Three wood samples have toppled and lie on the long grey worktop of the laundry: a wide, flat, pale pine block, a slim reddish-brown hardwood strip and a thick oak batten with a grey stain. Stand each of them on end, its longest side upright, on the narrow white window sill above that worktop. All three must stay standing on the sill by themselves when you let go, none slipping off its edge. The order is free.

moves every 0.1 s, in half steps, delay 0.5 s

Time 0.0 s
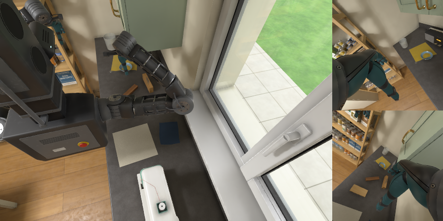C555 R449656429500600501471499596096t515488623i521606624m504606625r487607622e522665381 L353653483500600500528500404096t515512623i521394624m504394625r487393622e291641411

hold
B497500495
B489500484
B478500467
B466500451
B457498438
B451496430
B449494425
B450491425
B454489430
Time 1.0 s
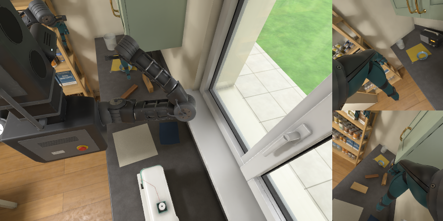C555 R456656417500600501479499598096t515488623i521606624m504606625r487607622e526665363 L365653479500600500520500402096t515512623i521394624m504394625r487393622e298641411

B460488439
B469489451
B479492466
B490496483
B498499491
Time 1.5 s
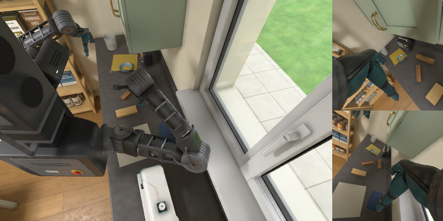C555 R477656377500600501502499600096t515488623i521606624m504606625r487607622e532665315 L402653458499600499497499400096t515512623i521394624m504394625r487393622e318641409

B501500488
B501501475
B500500463
B499500451
B499500442
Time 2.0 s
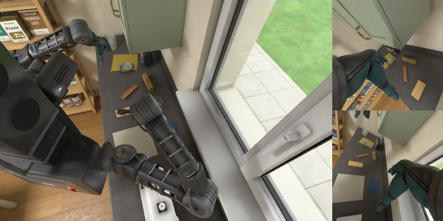C555 R486656354500600501515499599096t515488623i521606624m504606625r487607622e532665279 L423654444499600500484500401096t515512623i521394624m504394625r487393622e336641405

B500500433
B500499426
B500500420
B499500417
B500500415
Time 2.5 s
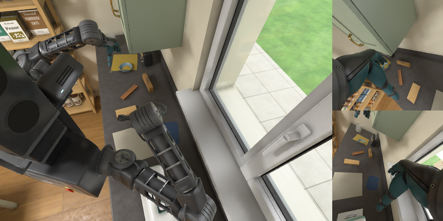C555 R490656344500600501526499597096t515488623i521606624m504606625r487607622e528665267 L437653441499600500473500404096t515512623i521394624m504394625r487393622e345641411

B500500415
B500500417
B500500421
B500500426
B500500433
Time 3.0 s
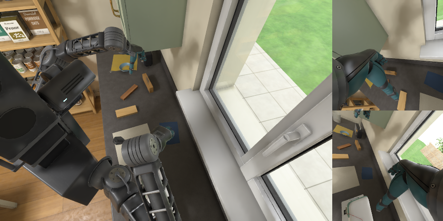C555 R494656318501600501551499586096t515488623i521606624m504606625r487607622e511665235 L469653425499600500448499414096t515512623i521394624m504394625r487393622e371641421

B500500441
B500500451
B500500461
B500500473
B500500485
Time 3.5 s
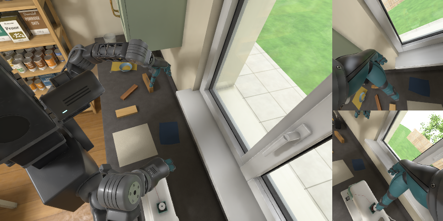C555 R492656291501600500573499569096t515488623i521606624m504606625r487607622e484665206 L497653401499600500427499432096t515512623i521394624m504394625r487393622e402641424

hold
hold
hold
hold
hold
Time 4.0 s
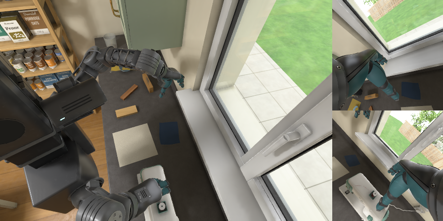C555 R487656278501600500582499557096t515488623i521606624m504606625r487607622e465665193 L509653386499600500417500444096t515512623i521394624m504394625r487393622e421641422

L490514509t500496501i500502501m500501500r500504500
L481532520500504500500t500481504i500510503m500506501
L469552535500510500500t500494502i500503501m500502500
L459564542500518500500t500502500m500502500r500501500
L453572548500526500500
L450576549500534500500m500501500
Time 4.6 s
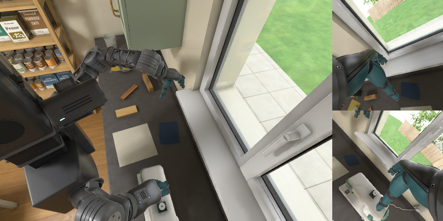C555 R487656278501600500582499557096t515488623i521606624m504606625r487607622e465665193 L509653386499600500417500444096t515512623i521394624m504394625r487393622e421641422

L448574548500538500500e420560565
L446574547499540502500
L446574547499540502500
L447576545499540502500
L447574545500538500500
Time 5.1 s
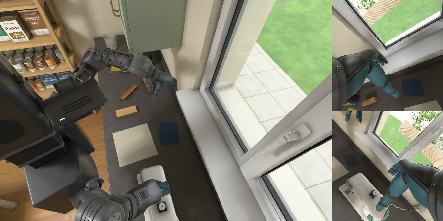C555 R487656278501600500582499557096t515488623i521606624m504606625r487607622e465665193 L498670396500600501409500459094t515508624i521399626m504397626r488397622e408654439

L445572545500538500500
L445574545500540500500
L446574543499540502500
L444574542499540502500e415530502
L444572542500538500500
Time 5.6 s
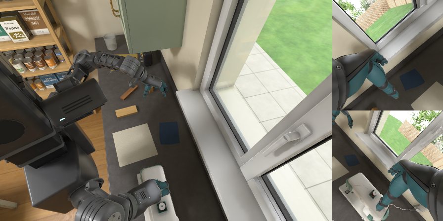C555 R487656278501600500582499557096t515488623i521606624m504606625r487607622e465665193 L486687407500600501401500490095t515508624i521399626m504398626r488397622e391667449

L443574544500538500500
L444576542500540500500
L442576541500540500500
L443576539501540503500
L443574539501540503500
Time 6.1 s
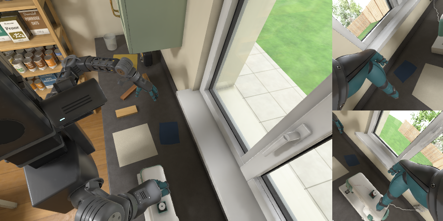C555 R487656278501600500582499557096t515488623i521606624m504606625r487607622e465665193 L472705418500600500403500524095t515508624i521399626m504398626r488397622e368679453

L444574538502540501500
L442576537500540500500
L444578538500540500500
L445578536500540500500
L445578534502540501500
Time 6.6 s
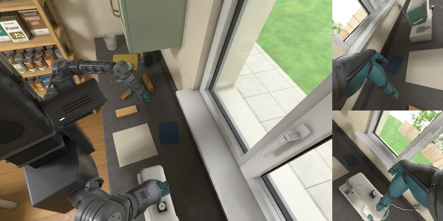C555 R487656278501600500582499557096t515488623i521606624m504606625r487607622e465665193 L457726429500600500419500558095t515508624i521399626m504398626r488397622e350684450

L445582534501540503500
L448584533499538502500
L449586531500530500500
L453586526502522501500
L461580521502512501500
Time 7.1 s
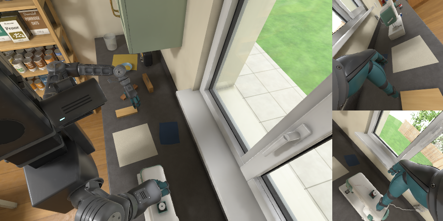C555 R487656278501600500582499557096t515488623i521606624m504606625r487607622e465665193 L444743437501600500440501580095t515508624i521399626m504398626r488397622e344686448

L474570515
L485554509500502500500e507504503
L493540506e509502504
L498520504e506500502
L498508499e501506498
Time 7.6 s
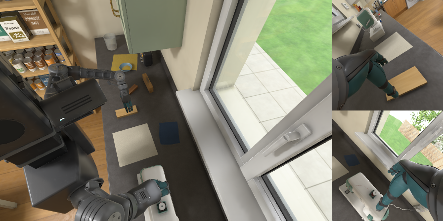C555 R487656278501600500582499557096t515488623i521606624m504606625r487607622e465665193 L431765444500600500464500593095t515508624i521399626m504398626r488397622e343690447

Le498500499
hold
hold
hold
L501510503
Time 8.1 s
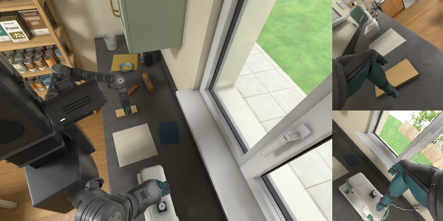C555 R487656278501600500582499557096t515488623i521606624m504606625r487607622e465665193 L428775446500600500465500594095t515508624i521399626m504398626r488397622e345692448

L503522503
L503532503
L501534503
L499528502
L500518500
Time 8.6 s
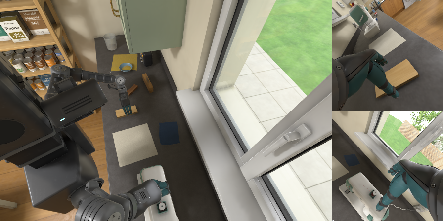C555 R487656278501600500582499557096t515488623i521606624m504606625r487607622e465665193 L428775446500600500465500594095t515508624i521399626m504398626r488397622e345692448

hold
hold
hold
L500500500t500488500i500509500m500511500r500512500
Lt500487500
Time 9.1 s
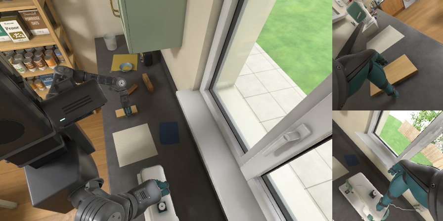C555 R487656278501600500582499557096t515488623i521606624m504606625r487607622e465665193 L428782447500600500465500594095t515508624i521399626m504398626r488397622e347695448

Lt500489500i500509499m500511500r500512500
Lt500490500i500508499m500512500r500511500
Lt500495500i500510500r500505500
Lt500495500i500505500m500505500r500505500
Lt500493500i500503500m500502499r500501500
Lt501473497i500511499m500506498r500503500
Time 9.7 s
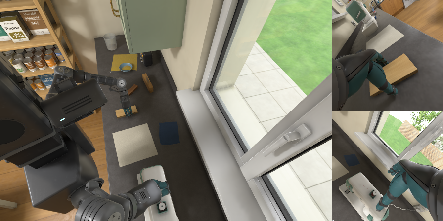C555 R487656278501600500582499557096t515488623i521606624m504606625r487607622e465665193 L429783447500600500465500594077t515499625i521407626m504406626r488407622e348695448

Lt502457491i499521498m500511498r500505500
Lt503453488i499525497m500514498r500507499
Lt503453487i499527496m500516497
Lt502454487
Lt501457489i500526496m501515497
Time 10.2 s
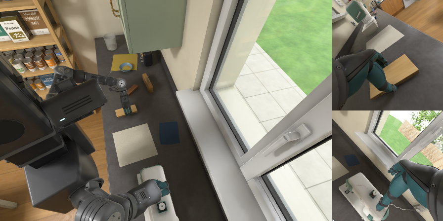C555 R487656278501600500582499557096t515488623i521606624m504606625r487607622e465665193 L428783447500600500465500594064t516494625i521414625m504415625r488415622e348695448

Lt500464492i501522497m501513498r501506500
Lt499471495i501517498m501510498r501504500
L500496500t498480497i500512499m501508499r501503500
L500478500t497486499i500508500m501505500r500502500
L503454499t497488499i500506500
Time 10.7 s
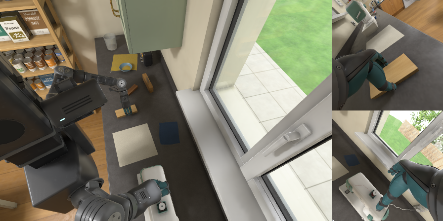C555 R487656278501600500582499557096t515488623i521606624m504606625r487607622e465665193 L428783447500600500465500594061t517491625i520414625m503415625r487415621e348695448

L510426497501500498500t498485499i500507500
L518406492502500494500t501476498i500511500m500507499r500503500
L528394490506500485500t502463494i499518498m500511498r500505500
L538390485510502476500t504455489i499524496m500514497r500506499
L546392482511502468500t503455489i499525496m500515497
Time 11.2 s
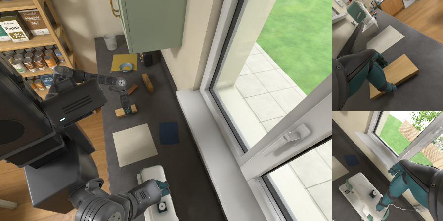C555 R487656278501600500582499557096t515488623i521606624m504606625r487607622e465665193 L429779447500600500465500594063t514493624i521415625m504415626r488415622e346694448

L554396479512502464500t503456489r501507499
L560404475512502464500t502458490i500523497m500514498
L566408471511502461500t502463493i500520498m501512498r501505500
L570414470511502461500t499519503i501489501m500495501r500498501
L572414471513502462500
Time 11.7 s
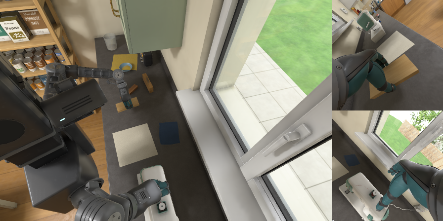C555 R487656278501600500582499557096t515488623i521606624m504606625r487607622e465665193 L435756444512599505466499594062t515492624i521415625m504415625r487415622e341688447

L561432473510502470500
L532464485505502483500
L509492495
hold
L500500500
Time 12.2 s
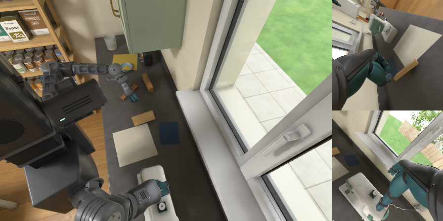C555 R487656278501600500582499557096t515488623i521606624m504606625r487607622e465665193 L453732438543589515467500594030t516470623i521427625m504423625r488419622e338684446

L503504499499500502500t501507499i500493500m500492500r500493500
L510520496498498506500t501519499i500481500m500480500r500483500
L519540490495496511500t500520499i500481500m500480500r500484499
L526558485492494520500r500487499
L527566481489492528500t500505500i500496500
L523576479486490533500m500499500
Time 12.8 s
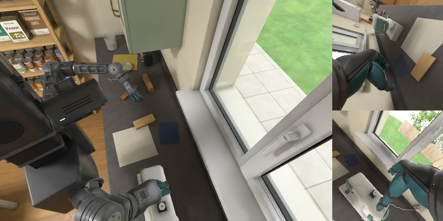C555 R487656278501600500582499557096t515488623i521606624m504606625r487607622e465665193 L459725435553583518468500595054t514488625i521419625m504419625r488418622e340684447

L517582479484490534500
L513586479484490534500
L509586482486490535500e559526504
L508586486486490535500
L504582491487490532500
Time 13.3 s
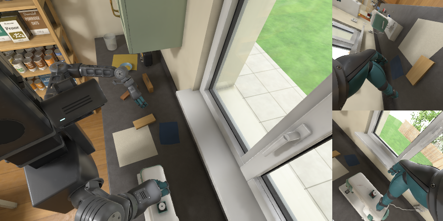C555 R487656278501600500582499557096t515488623i521606624m504606625r487607622e465665193 L464737432538592514463501593096t515509624i521397625m504397625r488398621e352691450

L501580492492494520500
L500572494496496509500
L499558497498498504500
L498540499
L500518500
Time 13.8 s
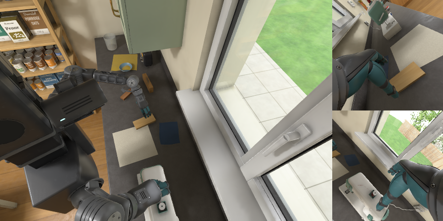C555 R487656278501600500582499557096t515488623i521606624m504606625r487607622e465665193 L465757428510599504456501590096t515509624i521398625m504397625r488398621e365697451

L500506500
hold
hold
L500510496
L499522493
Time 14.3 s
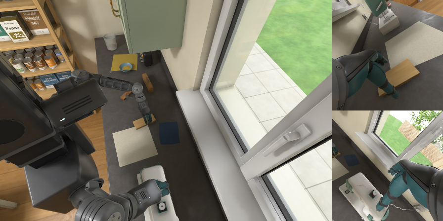C555 R487656278501600500582499557096t515488623i521606624m504606625r487607622e465665193 L465773426500600500453500588096t515509624i521398625m504397625r488398621e370703450

L499538493
L499544497e508510497
L500538500
L500522500
hold
L500502500
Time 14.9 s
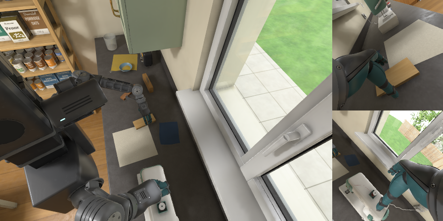C555 R487656278501600500582499557096t515488623i521606624m504606625r487607622e465665193 L465776425500600500453500588096t515509624i521398625m504397625r488398621e371704449

hold
Lt500488500i500510500m500512500r500513500
hold
Lt500489500i500510499m500512500r500512500
Lt500490500i500509500m500512500r500505500
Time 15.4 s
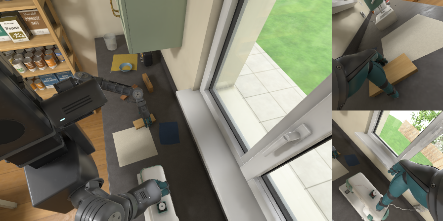C555 R487656278501600500582499557096t515488623i521606624m504606625r487607622e465665193 L465784425500600500453500588096t515509624i521398625m504397625r488398621e372706448

Lt500494500i500505500m500505500r500505500
Lt500495500i500505500m500505500r500505500
Lt500492500m500502500r500505500
Lt501474497i499513499m500508498
Lt502457491i499522498m500512498r500505500
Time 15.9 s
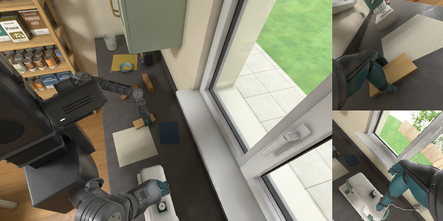C555 R487656278501600500582499557096t515488623i521606624m504606625r487607622e465665193 L465784425500600500453500588071t515496624i521410625m504410625r488411621e372706448

Lt503453488i499525497m500514497r500507500
Lt502453487i500527496m501516497
Lt502455488
Lt501459490i500524497m501515498
Lt500466493i500520498m500512498r500505500
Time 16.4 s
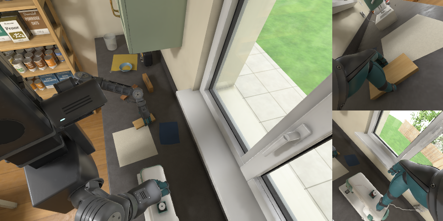C555 R487656278501600500582499557096t515488623i521606624m504606625r487607622e465665193 L465784425500600500453500588062t516492624i521414625m504415625r488416621e372706448

Lt499474496i500515499m500509499r500504500
L500496500t498482498i500510500m500507499r500502500
L501480498t498487499i500507500m501505499
L503458497t498488499
L509430495500500496500t499482498i500509499m500507499
L513412490500500494500t500471496i500515499m500510499r500504500
L518398482503504488500t502456490i500523497m500514498r500506499
L526394474506506481500t502456489i500524497e490464509
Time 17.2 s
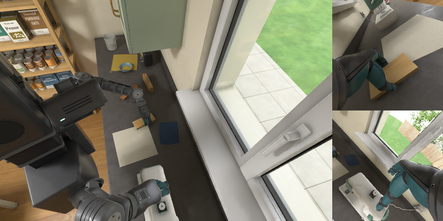C555 R487656278501600500582499557096t515488623i521606624m504606625r487607622e465665193 L465783425500600500453500588062t516492625i521414625m504415625r487416622e372706449

L533396466508508471500
L537400461507510466500t502460491i499522498
L542406454508512464500t501465493i499519498m501512498
L547410452509512463500t500472496i500516499m501510499r501504500
L551414447509512463500t500479498i500512500m500508499r501503500
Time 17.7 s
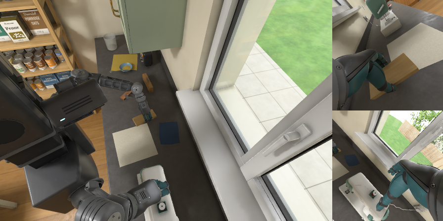C555 R487656278501600500582499557096t515488623i521606624m504606625r487607622e465665193 L467766423505600501454501589062t515492624i521415625m504415625r487416622e369701450

L552416446509512463500t499483499i500509500m500506499r500502500e523488503
L553420444509512463500t499486499i500507500
L554422442509512463500t500481498i500509499m500507499
L557424439509510463500t501469496i500515499m500510499r500504500
L556426436508510464500t503455489i499524497m500514497r501506500
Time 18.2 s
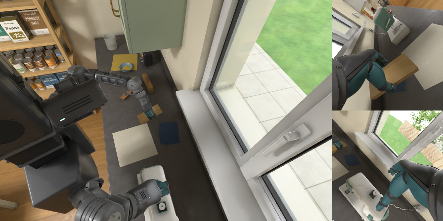C555 R487656278501600500582499557096t515488623i521606624m504606625r487607622e465665193 L478741413533594506463507593062t515492624i521414625m504415625r488416621e369696451

L553426437508512464500t503454488m501515497
L552426437509512463500t503456489e550492494
L550426434509512463500t502458490m501514497r500506499e551490492
L550426434509512463500t501463492i500521498m500513498r500505499e557490488
L550426434509512463500t500470495i500517499m500510499r500504500
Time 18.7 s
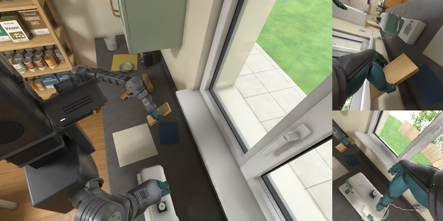C555 R487656278501600500582499557096t515488623i521606624m504606625r487607622e465665193 L493721399562578509475509596063t515493624i521415625m504415625r488415622e377694451

L550428434509512463500t499478497i500512499m500508499r500503500
L553428433509510463500t499483498i500509500m500507499r500502500
L557432435509510463500t499485499i500508500m500506499
L562436437509512463500t499483499
L571442442509512463500t499476498i499512500m500508499r500503500
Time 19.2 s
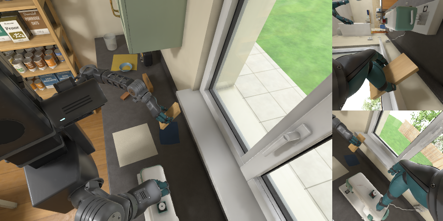C555 R487656278501600500582499557096t515488623i521606624m504606625r487607622e465665193 L507701382584555506487508599062t516491625i521414625m504415625r488416621e390692449

L585454450508510464500t501465494i499518498m500511498r500504500
L595470458506510468500t502456489i499524496m501514497r500506499
L602490472506508474500t502454488i500526496m501515497
L601510485505504483500t502455488i500525496r501506499
L584530495t501459490i500522497m500514497
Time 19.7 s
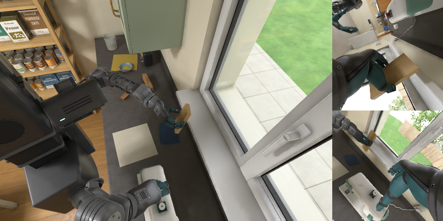C555 R487656278501600500582499557096t515488623i521606624m504606625r487607622e465665193 L521683366597525500499503600063t515493624i521414625m504415626r488416622e407692443

L562542501t500465493i499519498m500511498r500505500
L537544504t500473496i499514499m500509499r500504500
L521536502t499480498i499510500m500507499r500503500
L506522500t499485499i500507500m500506499r500502500
Lt498487499i500506500m500505499
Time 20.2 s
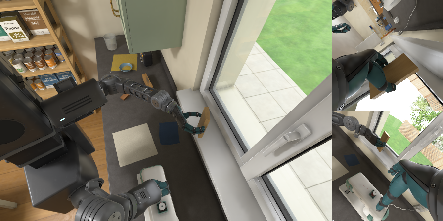C555 R487656278501600500582499557096t515488623i521606624m504606625r487607622e465665193 L547676356600500493507496600061t515492625i521415625m504415625r488416621e428696427

L499502502t499483499i500509500m501506500
Lt500472496i500514499m501509499r500503500
Lt502459491i500522497m500513498r500505500
L500502500502500501500t502454488i499525496m500515497r500506499
L500506500504500502500t502456489i499524497
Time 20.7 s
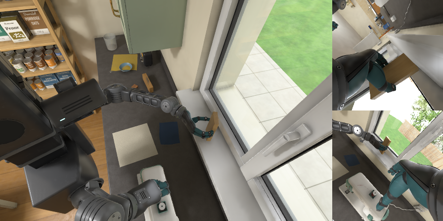C555 R487656278501600500582499557096t515488623i521606624m504606625r487607622e465665193 L554684356600500494506496600063t515493624i521414625m504415625r488416621e431702422

L500508500506500502500t501460491i499522497m500514497e500488504
L500510500t501465493i500519498m501512498r501505500e498494504
L500508500t500472496i500515499m501510499r501504500e499500502
L500510500t499479498i500511500m501507499r501503500e498506499
L500506500t499484499i500508500m500506499r500502500e498504499
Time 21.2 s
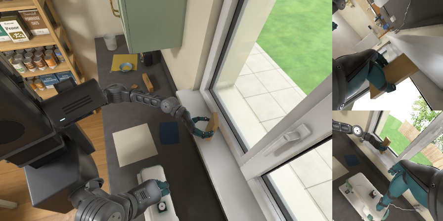C555 R487656278501600500582499557096t515488623i521606624m504606625r487607622e465665193 L554684356600500494506495600061t515492624i521415625m504415626r488416621e430702422

L500506500t499486499i500507500e498504499
L501508498t499481498i500509499m500507499e498506499
L501508498t500470496i499515499m500509499r500504500e498506499
L500506500t502457490i499523497m500514497r500506500e498506499
L500506500t502456490e498506499
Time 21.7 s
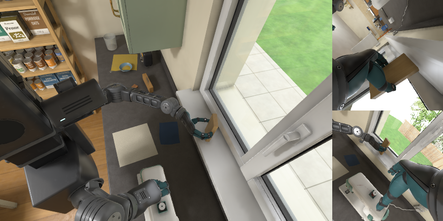C555 R487656278501600500582499557096t515488623i521606624m504606625r487607622e465665193 L554687356600501494506493600063t515492624i521414626m504415626r488416621e430701423

L500508500t502458490e498506499
L500500500t501462492i500520498m501512498
Lt501463493i500519498
hold
hold
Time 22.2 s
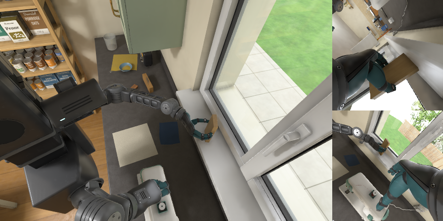C555 R487656278501600500582499557096t515488623i521606624m504606625r487607622e465665193 L554688356600501494506493600062t515492624i521415625m504415625r488416622e430702423

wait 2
Lt501470496i500516499m500510499r501504500
Lt500488500i500506500m500504500r500502500
Lt500501500i500499500m500499500r500499500
Lt500503500i500497500m500497500r500497500
Lt500504500i500495500m500495500r500495500
Lt500513499i500487500m500487500r500487500
Lt500510500i500490500m500491500r500490500
Lt500505500i500496500
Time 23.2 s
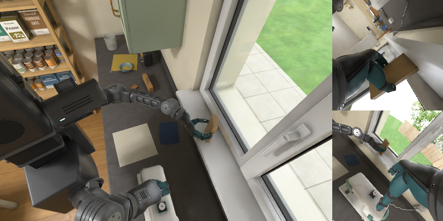C555 R487656278501600500582499557096t515488623i521606624m504606625r487607622e465665193 L554688356600501494506494600063t515493625i521415625m504415626r488416622e430703423

L498500499t500504500i500497500m500494500r500493500
L482500501i500495500
L458500502r500495500
L430500508
L410502513t500495500i500505500m500503499r500504500
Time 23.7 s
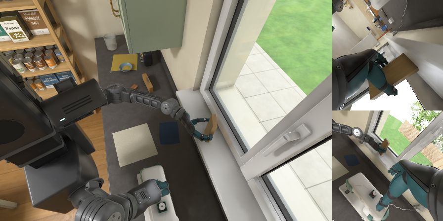C555 R487656278501600500582499557096t515488623i521606624m504606625r487607622e465665193 L554689356600501494506493600086t515505624i521402626m504404626r488404622e430703423

L400508529497498503500t500488500i500513500m500511499r500511500
L398516543495496507500t500488500m500511500r500511500
L404524561492492514500t500497500i500501500m500501500r500506500
L414530573490488520500t500482500i500509501m500506500r500504500
L425534584488486525500t500493500i500504500m500502500
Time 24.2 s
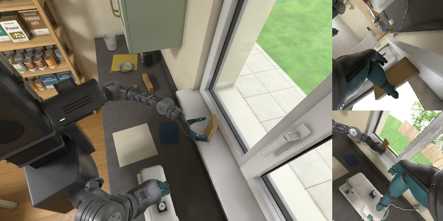C555 R487656278501600500582499557096t515488623i521606624m504606625r487607622e465665193 L547689357600501494506493600096t515509624i521397625m504398626r488397622e425701429

L432536589484484528500t501478498i500514499m500508499
L437536591484482528500t500507499i500498499m500501500
L439540592484482528500e409482523
L441540593484484528500t499513500
L441540593484484528500
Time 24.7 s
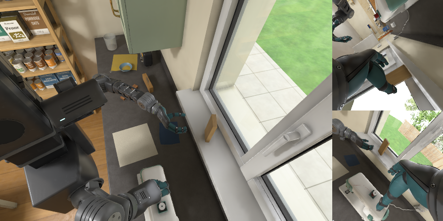C555 R487656278501600500582499557096t515488623i521606624m504606625r487607622e465665193 L523693369600509499501499600072t515495625i521409626m504407625r488409622e402702443

L441540593486484529500
L441538593486482529500
L441538593486482529500
L442540591484482528500
L441540593484484528500
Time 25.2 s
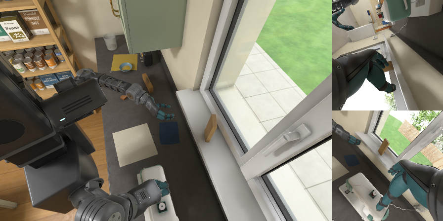C555 R487656278501600500582499557096t515488623i521606624m504606625r487607622e465665193 L506704392594533510486510598066t515493624i521413625m504412625r488411622e379699450

L441540593484484528500
L439540592485482531500e449474492
L438540589485482531500e454474492
L437540591484482528500e463480491
L437542591484484528500e469488492
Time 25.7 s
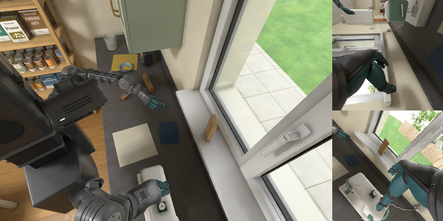C555 R487656278501600500582499557096t515488623i521606624m504606625r487607622e465665193 L491715415580557517468517593067t515494624i521412625m504411625r488411622e359695450

L435542590484484528500e471484492
L436542588486482529500e479488494
L434542588486482529500
L435544586486482529500
L435548586484482528500
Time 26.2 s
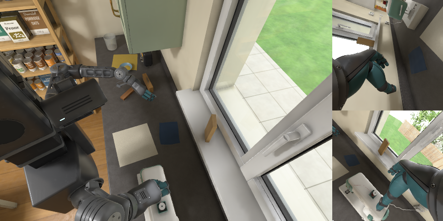C555 R487656278501600500582499557096t515488623i521606624m504606625r487607622e465665193 L474726438560577519450519585067t515494624i521412625m504411625r488411622e346690448

L436550584484482528500
L438552585486484529500
L437554582486484529500
L437562580486484529500
L441568577487484527500
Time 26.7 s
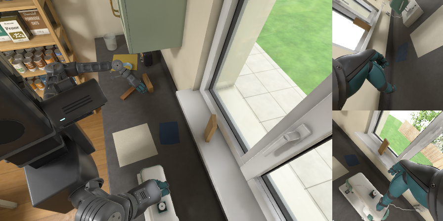C555 R487656278501600500582499557096t515488623i521606624m504606625r487607622e465665193 L457737461537592515434515574067t515494624i521412625m504411625r488411622e341688447

L445572571489488521500
L449576561494492515500
L459576548497494507500e527520502
L471570534
L485556520501500503500
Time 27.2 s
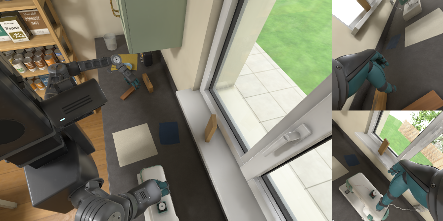C555 R487656278501600500582499557096t515488623i521606624m504606625r487607622e465665193 L440751481512599505422506562067t515494624i521412625m504411625r488411622e345691448

L493544508
L499526502502500501500
L499510502
hold
hold
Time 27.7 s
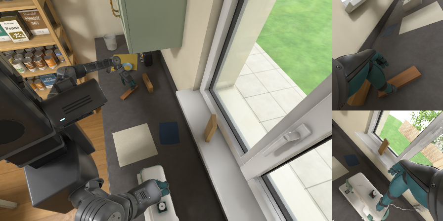C555 R487656278501600500582499557096t515488623i521606624m504606625r487607622e465665193 L429769495501600500417501556067t515494624i521412625m504411625r488411622e353697449

hold
L502510501
L502522501498502499500
L502534501
L499538502
L499530502
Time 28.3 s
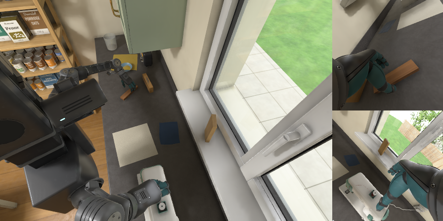C555 R487656278501600500582499557096t515488623i521606624m504606625r487607622e465665193 L428775497500600500417500556067t515494624i521412625m504411625r488411622e355699449

L500520500
hold
hold
hold
Lt500486500i500513500m500512500r500511500
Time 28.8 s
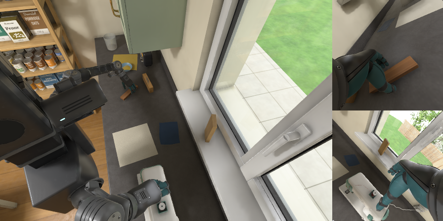C555 R487656278501600500582499557096t515488623i521606624m504606625r487607622e465665193 L428782497500600499418501557067t515494624i521412625m504411625r488411622e358703449

hold
Lt500487500i500512500m500512500r500511500
Lt500490500i500510500m500512500r500512500
Lt500493500i500505500m500505500r500506500
Lt500503500i500499500r500506500
Lt501486496i500507498m501503498r500503499
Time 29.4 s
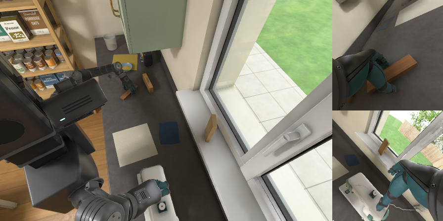C555 R487656278501600500582499557096t515488623i521606624m504606625r487607622e465665193 L428784497500600500418501557063t515492624i521415625m504414625r488413622e359704448

Lt503469490i500518495m501509497r500505499
Lt505457482i499525492m501512496r500507498
Lt504459483m500512496
Lt503459483i499526492m500514496
hold
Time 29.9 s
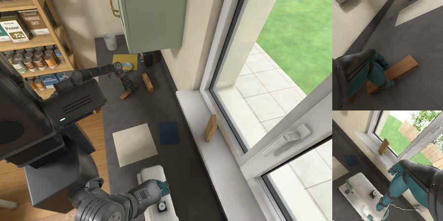C555 R487656278501600500582499557096t515488623i521606624m504606625r487607622e465665193 L428783497500600500418501557038t515480625i521427626m504427626r488428622e359704448

hold
Lt502462484i500525492m501512496r501505499
Lt501465487i500522494m501511497
L500496500t500469489i500520494m501509497r501504499
L501478498t499470490i500519495
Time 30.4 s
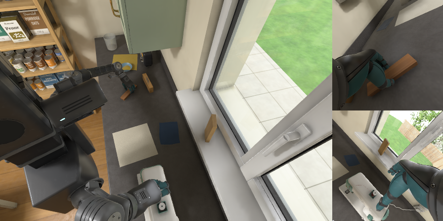C555 R487656278501600500582499557096t515488623i521606624m504606625r487607622e465665193 L428784497500600500418501557033t517477624i520428625m504429625r487430622e359704448

L503456497t499472491i500518495m500509497
L511428494503500499500m500508497r500504499
L519408484505500498500t499473492i500517496
L528396473511500494500
L537396463515500489500t500471491e446450495
L547400454521500485500e447452492
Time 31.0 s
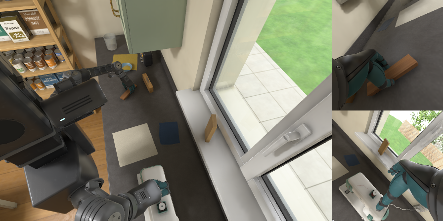C555 R487656278501600500582499557096t515488623i521606624m504606625r487607622e465665193 L428781496500600500418501557034t516478624i520429625m504429625r488430622e359703449

L554404446525500482500
L557412439527502481500t500469490i500518495m500509498
L560418436529502482500
L563420435529500482500
L566424432527500481500
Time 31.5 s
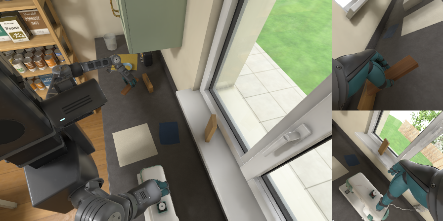C555 R487656278501600500582499557096t515488623i521606624m504606625r487607622e465665193 L435758491505599509418499557034t515478624i521429625m504429625r487430622e348693448

L567428430527502481500t501471491i499517495m501508497r501504499
L568432428529502482500
L569434426529500482500
L569434425530500480500
L569434425528500479500t501469490
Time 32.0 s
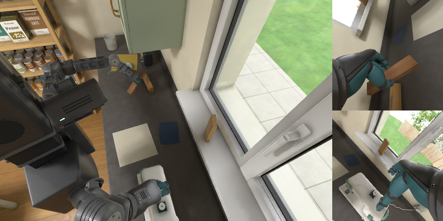C555 R487656278501600500582499557096t515488623i521606624m504606625r487607622e465665193 L450736476520592533417498556034t515478624i521429625m504429625r487429622e339686446

L568436424529502482500e552510517
L566438423529502482500e562508517
L566438423529500482500
L564438422529500482500
L565436420529500482500
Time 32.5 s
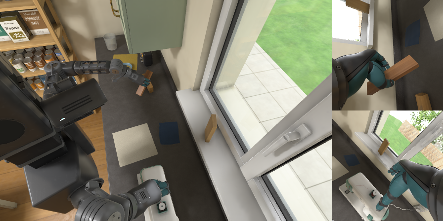C555 R487656278501600500582499557096t515488623i521606624m504606625r487607622e465665193 L468719459535576554417497556034t515478624i521429625m504429625r488429622e342686447

L565436420529500482500
L564438422529500482500
L566438423530502480500e606504493
L567440426529502482500
L572440428529500482500
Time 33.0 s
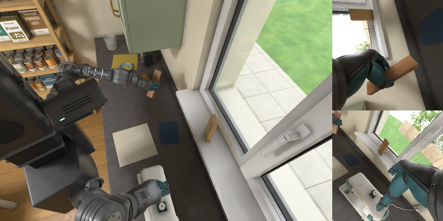C555 R487656278501600500582499557096t515488623i521606624m504606625r487607622e465665193 L485702440546554571417497556034t515478624i521429625m504429625r488429622e359689451

L578442435529500482500
L591450446529500482500
L599460464526500485500
L606480489520500489500e575492464
L603502512514502493500e556496469
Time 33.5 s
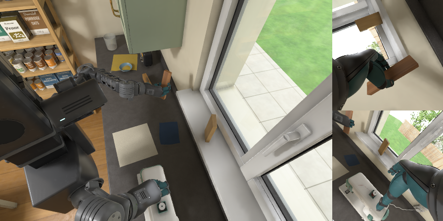C555 R487656278501600500582499557096t515488623i521606624m504606625r487607622e465665193 L501685421553527581417496556034t515478624i521429625m504429625r488429622e385691451

L586524528e535508477
L563540530503502499500e519520484
L536546523e505520493
L518538514
L504524506
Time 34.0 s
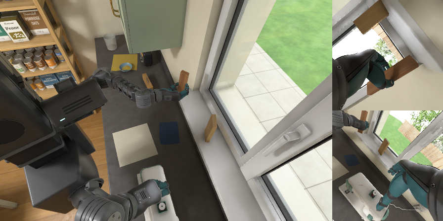C555 R487656278501600500582499557096t515488623i521606624m504606625r487607622e465665193 L528675413554502584416496554034t515478624i521429625m504429625r488429622e413690440

L501510503
hold
hold
L500502500499500497500
L500506500497500497500t502469490i499518495
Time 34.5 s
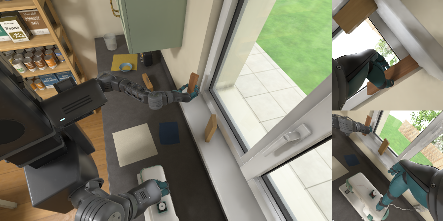C555 R487656278501600500582499557096t515488623i521606624m504606625r487607622e465665193 L537683417555500584416495555034t515478624i521429625m504429625r488429622e416693438

L500510500497500497500
L500508500
L500508500498500499500
L500506500
L499506502
L499506502
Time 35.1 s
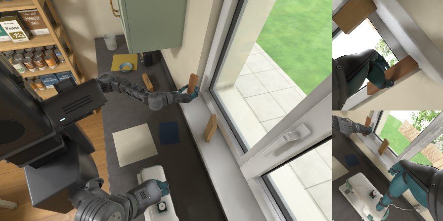C555 R487656278501600500582499557096t515488623i521606624m504606625r487607622e465665193 L537684417555501584416497555034t515478624i521429625m504429625r488429622e416695438

L500508500
L501508498
L500500500
hold
hold
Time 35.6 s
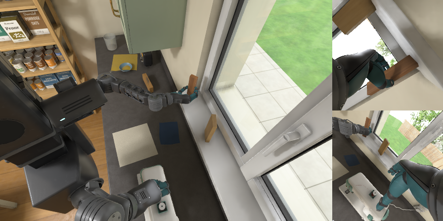C555 R487656278501600500582499557096t515488623i521606624m504606625r487607622e465665193 L537686417555501584416498555034t515478624i521429625m504429625r488429622e415696437

hold
hold
hold
Lt503471492i500516496m500508498r500504499
Lt501487497i500507498m500504499r500502500
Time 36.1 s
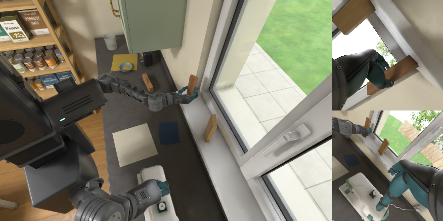C555 R487656278501600500582499557096t515488623i521606624m504606625r487607622e465665193 L537687417555501584416498555034t515478624i521429625m504429625r488429622e415697437

Lt500501500i500499500m500499500r500499500
Lt500502500i500497500m500497500r500497500
Lt500504500i500496500m500495500r500495500
Lt500511500i500489500m500488500r500489500
Lt500509500m500491500
Lt500505500i500494500m500495500
Li500499500
hold
Lt500501500i500499500m500498500r500498500
L492500488t500506500i500494500m500494500r500494500
L482500471
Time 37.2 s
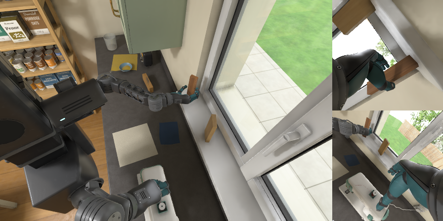C555 R487656278501600500582499557096t515488623i521606624m504606625r487607622e465665193 L537687417555501584416498555055t515488624i521419625m504418625r488419622e415697437

L465502449t500504500i500496500
L450504432
L430514437496498500500
L414528457491496501500t500497500i500502500m500502500r500502500e474520511
L408544493482490501500t500494500i500503500r500503500
L410552520473486502500t500498500i500501500m500501500r500501500
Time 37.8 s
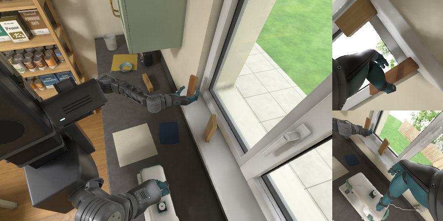C555 R487656278501600500582499557096t515488623i521606624m504606625r487607622e465665193 L535687413555501584416498555067t515494624i521412625m504412625r488412622e415697437

L418556542467482502500i500501500m500502500r500501500
L424554555464482503500
L429554564464482503500m500501500e421518524
L431552569464482503500e415510524
L434552573464480503500e414506521
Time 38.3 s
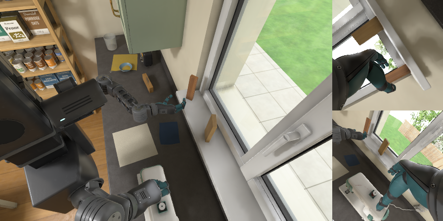C555 R487656278501600500582499557096t515488623i521606624m504606625r487607622e465665193 L515693404552509585414502552062t515491624i521414625m504413625r488413622e410702439

L438552574462480502500e411502518
L442550580462482502500
L445546583464482503500
L447544589464482503500
L451542590464482503500
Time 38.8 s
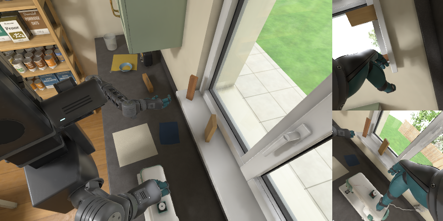C555 R487656278501600500582499557096t515488623i521606624m504606625r487607622e465665193 L494709420537539584407515534062t515492624i521414625m504415625r488414622e387709446

L455542596464482503500
L460540598464482503500
L463536602464482503500
L466532605462482502500
L472530607462482502500e470470501
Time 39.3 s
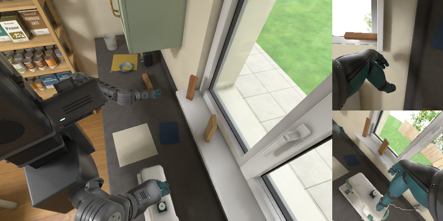C555 R487656278501600500582499557096t515488623i521606624m504606625r487607622e465665193 L481721439524563574403520515062t515492624i521414625m504414625r488414622e368706448

L475530609465482501500
L479528610465482501500
L481530611464482503500
L485532611464484503500
L488536610464484503500
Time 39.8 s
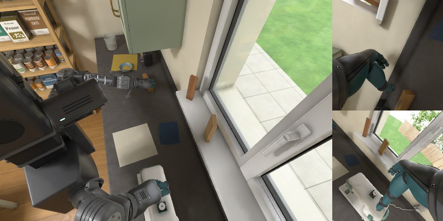C555 R487656278501600500582499557096t515488623i521606624m504606625r487607622e465665193 L471732466511586551402518491062t515492624i521414625m504414625r488414622e351698448

L489540608465482501500
L491544608467482502500
L492554600471484501500
L496564591478488502500
L497570570488494502500
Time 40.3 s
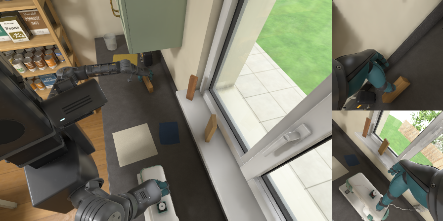C555 R487656278501600500582499557096t515488623i521606624m504606625r487607622e465665193 L466740490504597526404511474062t515492624i521414625m504414625r488414622e353697449

L498568549496496500500
L498560527
L497548514
L500528504502500501500
L499512502
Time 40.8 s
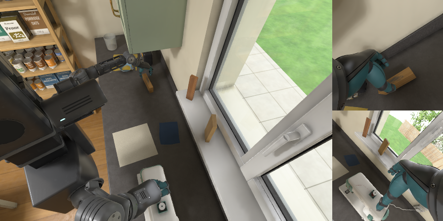C555 R487656278501600500582499557096t515488623i521606624m504606625r487607622e465665193 L465755515501600500408501460062t515492624i521414625m504414625r488414622e374704449

hold
hold
hold
L504510500500502500500
L508522497
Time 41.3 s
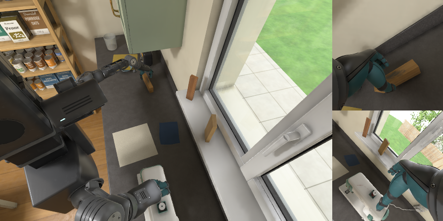C555 R487656278501600500582499557096t515488623i521606624m504606625r487607622e465665193 L465765519500600500409500460062t515492624i521414625m504414625r488414622e379707448

L508536497
L503546499
L500550500
L498550499t500495500i500505500m500505500r500505500
L500536500
L500522500t500495500i500505500m500505500r500505500
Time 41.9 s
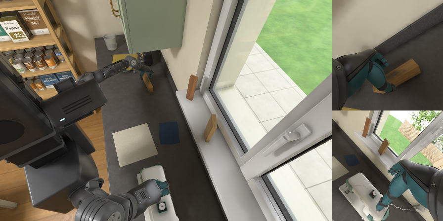C555 R487656278501600500582499557096t515488623i521606624m504606625r487607622e465665193 L465767519500600500408500460062t515492624i521414625m504414625r488414622e380708447

Lt500496500i500504500m500504500r500504500
Lt501490499i500506499m500503499
Lt500498500i500502500m500502500
Lt501490499i500506500m500504500r500507500
Lt500498500i500504500m500504500r500505500
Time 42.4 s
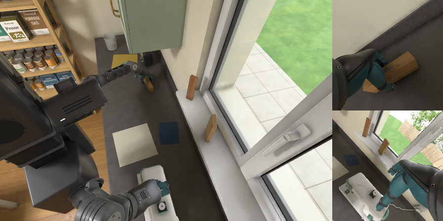C555 R487656278501600500582499557096t515488623i521606624m504606625r487607622e465665193 L465778519500600500408500460056t515489624i521418625m504418625r488417622e385712445

Lt500490500i500511500m500512500r500512500
Lt500490498i500506499m500503499r500505500
Lt502475493i500514497m500506498
Lt504461483i499520493m500508496r500500499
Lt504463484i499521493r500504498
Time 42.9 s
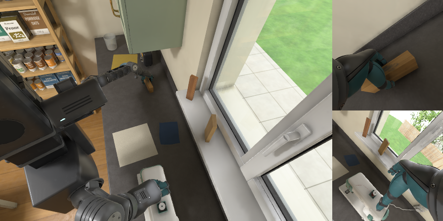C555 R487656278501600500582499557096t515488623i521606624m504606625r487607622e465665193 L466779519500600500408500460043t515481624i521424625m504423625r488422622e385712445

Lt504462482i499526491m501513496r500509497
Lt504463483m501514496r501508498
hold
Lt503462482
L500496500
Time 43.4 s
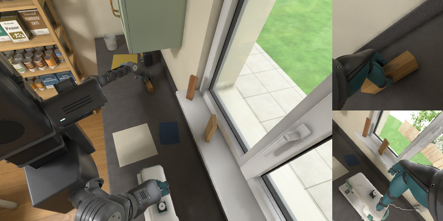C555 R487656278501600500582499557096t515488623i521606624m504606625r487607622e465665193 L465779519500600500408500460028t516473623i521430625m504429624r488429622e385712445

L501478498
L502454496502500501500t502463483m500511496r500505499e473478513
L503424488502502501500t501464484i501524492
L503404476504504500500
L505396457509508495500t500465485m501510497
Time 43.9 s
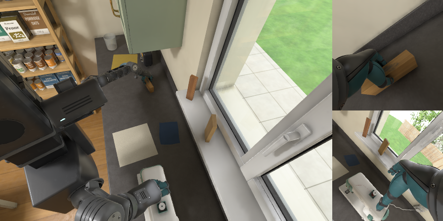C555 R487656278501600500582499557096t515488623i521606624m504606625r487607622e465665193 L465779519500600500408500460027t517473624i519430625m504430625r488431621e385712445

L504398441516514492500t500466486i500523493
L507404429522520489500
L509410419527524487500t500467486i500522493
L512418412529524486500
L512424408529526486500t499468487i500521493m501509497
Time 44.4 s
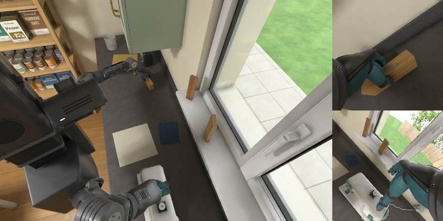C555 R487656278501600500582499557096t515488623i521606624m504606625r487607622e465665193 L466763515500600503408501462027t517473624i520430625m503431625r488432621e373706449

L515428405529526486500r500504499
L513430404529526486500t499469488i499520494
L515434400529526486500
L516438401529526488500
L519442400529526488500
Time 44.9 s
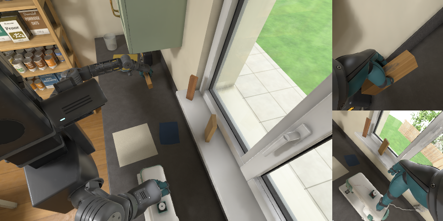C555 R487656278501600500582499557096t515488623i521606624m504606625r487607622e465665193 L468743499511597521404516478028t517473624i521430625m504431625r488431621e356700449

L521442401529524486500
L522446399529524486500
L523446399529526486500t499468487m500509497e504496502
L527446401529526486500e511500505
L528446404531526487500
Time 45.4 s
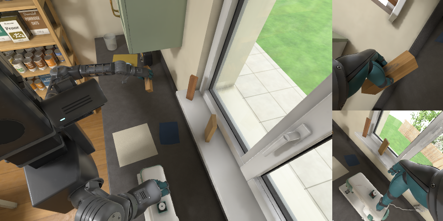C555 R487656278501600500582499557096t515488623i521606624m504606625r487607622e465665193 L472725475529587541405529506028t516473624i520431625m504431625r487431622e345694447

L533448403531526487500t500467486i500521493
L535448404529526486500
L538448405529524486500
L542450407529524486500
L545450410531526487500
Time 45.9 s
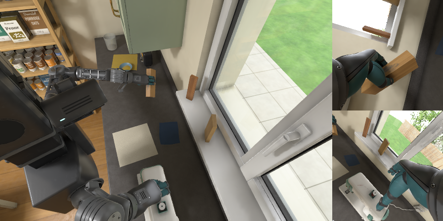C555 R487656278501600500582499557096t515488623i521606624m504606625r487607622e465665193 L478711450549569553413535535028t516473624i520431625m504431625r487431622e345693447

L549450412531526487500
L554450414529526486500
L558452416529526486500
L563452420529526486500
L568454424531524487500
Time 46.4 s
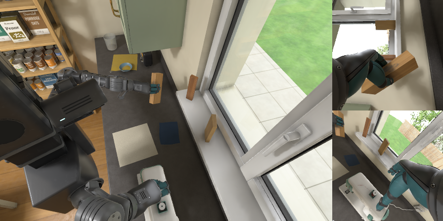C555 R487656278501600500582499557096t515488623i521606624m504606625r487607622e465665193 L488697426568548556427532561028t516473624i520431625m504431625r487431622e356699449

L576458429529524486500
L582462436529526486500
L593470447529524488500
L602478457526522489500
L608494473518516492500
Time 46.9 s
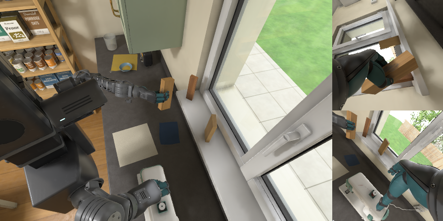C555 R487656278501600500582499557096t515488623i521606624m504606625r487607622e465665193 L504683402585522547449519584028t516473624i520431625m504430625r487431622e383702449

L607508487511510494500
L591526498506506496500
L569538504
L542542508
L520538508
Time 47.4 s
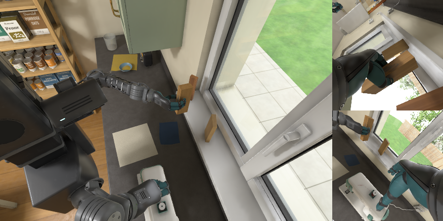C555 R487656278501600500582499557096t515488623i521606624m504606625r487607622e465665193 L527675388595503532468501595028t516473624i520431625m504430625r487431622e405694444

L507524505
hold
hold
hold
hold
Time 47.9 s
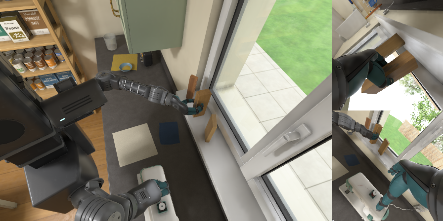C555 R487656278501600500582499557096t515488623i521606624m504606625r487607622e465665193 L545681387596499529471498596028t516473624i520431625m504430625r487431622e414694439

L500500500
L500504500501500503500
L500508500503500503500
L500508500
L500508500
L500506500
L500506500
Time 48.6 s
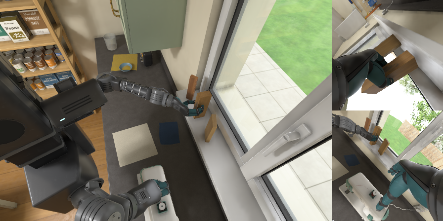C555 R487656278501600500582499557096t515488623i521606624m504606625r487607622e465665193 L546684387596499529471498596028t516473624i520431625m504430625r487431622e414696438

L500506500
L500506500
L500500500
hold
hold
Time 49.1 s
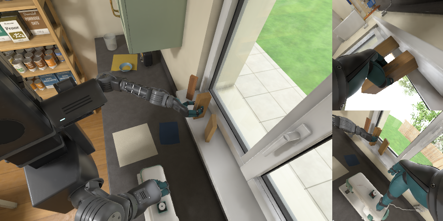C555 R487656278501600500582499557096t515488623i521606624m504606625r487607622e465665193 L546686387596500529471496596028t516473624i520431625m504430625r487431622e414696438

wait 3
Lt499474491i500516496m500507498r501504499
Lt499491498i500506499m500502500r500501500
Lt500501500i500499500m500499500r500499500
Lt500503500i500497500m500497500r500497500
Lt500504500i500495500m500495500r500495500
Lt499513500i500488500m500489500r500490500
Lt500511500i500492500m500493500r500492500
Lt500507500i501497500
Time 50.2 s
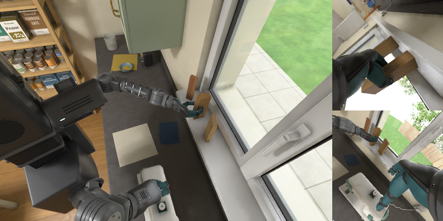C555 R487656278501600500582499557096t515488623i521606624m504606625r487607622e465665193 L545687387596500529471496596029t515474624i520430625m504430625r488431622e414696438

Lt500501500
Lt500499500
L498500499t500505500i500495500m500495500r500494500
L484500496i500494500m500494500
L467500491
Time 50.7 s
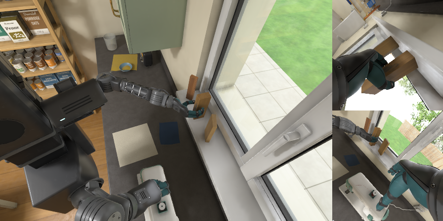C555 R487656278501600500582499557096t515488623i521606624m504606625r487607622e465665193 L546687387596500529471496596050t515485624i520419625m504420625r487421622e414696438

L446500485
L435500480
L425500476
L424500476
L423500477
L425500478
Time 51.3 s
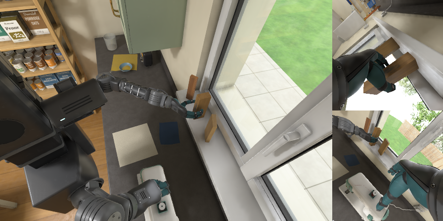C555 R487656278501600500582499557096t515488623i521606624m504606625r487607622e465665193 L542687386596500529471496596061t515491624i521415625m504415625r487415622e412697439

L431500479
L441500480
L456500486
L469500492
L483500495
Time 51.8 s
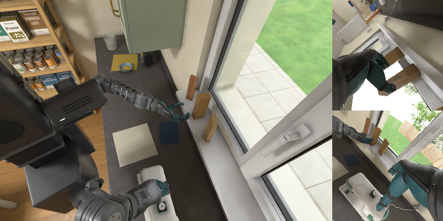C555 R487656278501600500582499557096t515488623i521606624m504606625r487607622e465665193 L524687381596500529471496596062t515492624i521415625m504414625r487414622e402704443

hold
hold
hold
hold
hold
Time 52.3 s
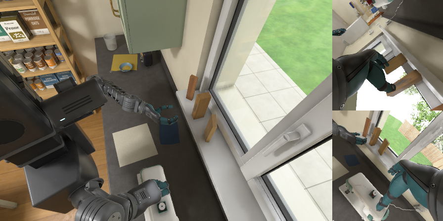C555 R487656278501600500582499557096t515488623i521606624m504606625r487607622e465665193 L510687377596500529471496596062t515492624i521415625m504414625r487414622e394707445

hold
hold
hold
hold
hold
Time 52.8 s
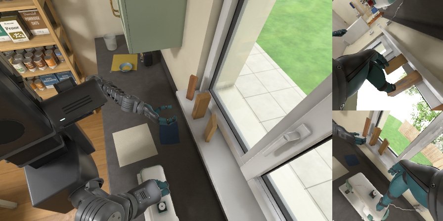C555 R487656278501600500582499557096t515488623i521606624m504606625r487607622e465665193 L510687377596500529471496596062t515492624i521415625m504414625r487414622e393707445

hold
hold
hold
hold
hold
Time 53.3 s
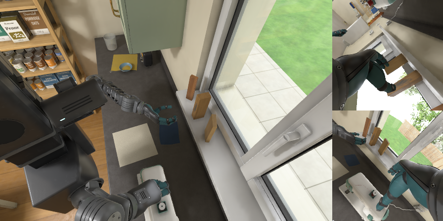C555 R487656278501600500582499557096t515488623i521606624m504606625r487607622e465665193 L510687377596500529471496596062t515492624i521415625m504414625r487414622e393707445

done
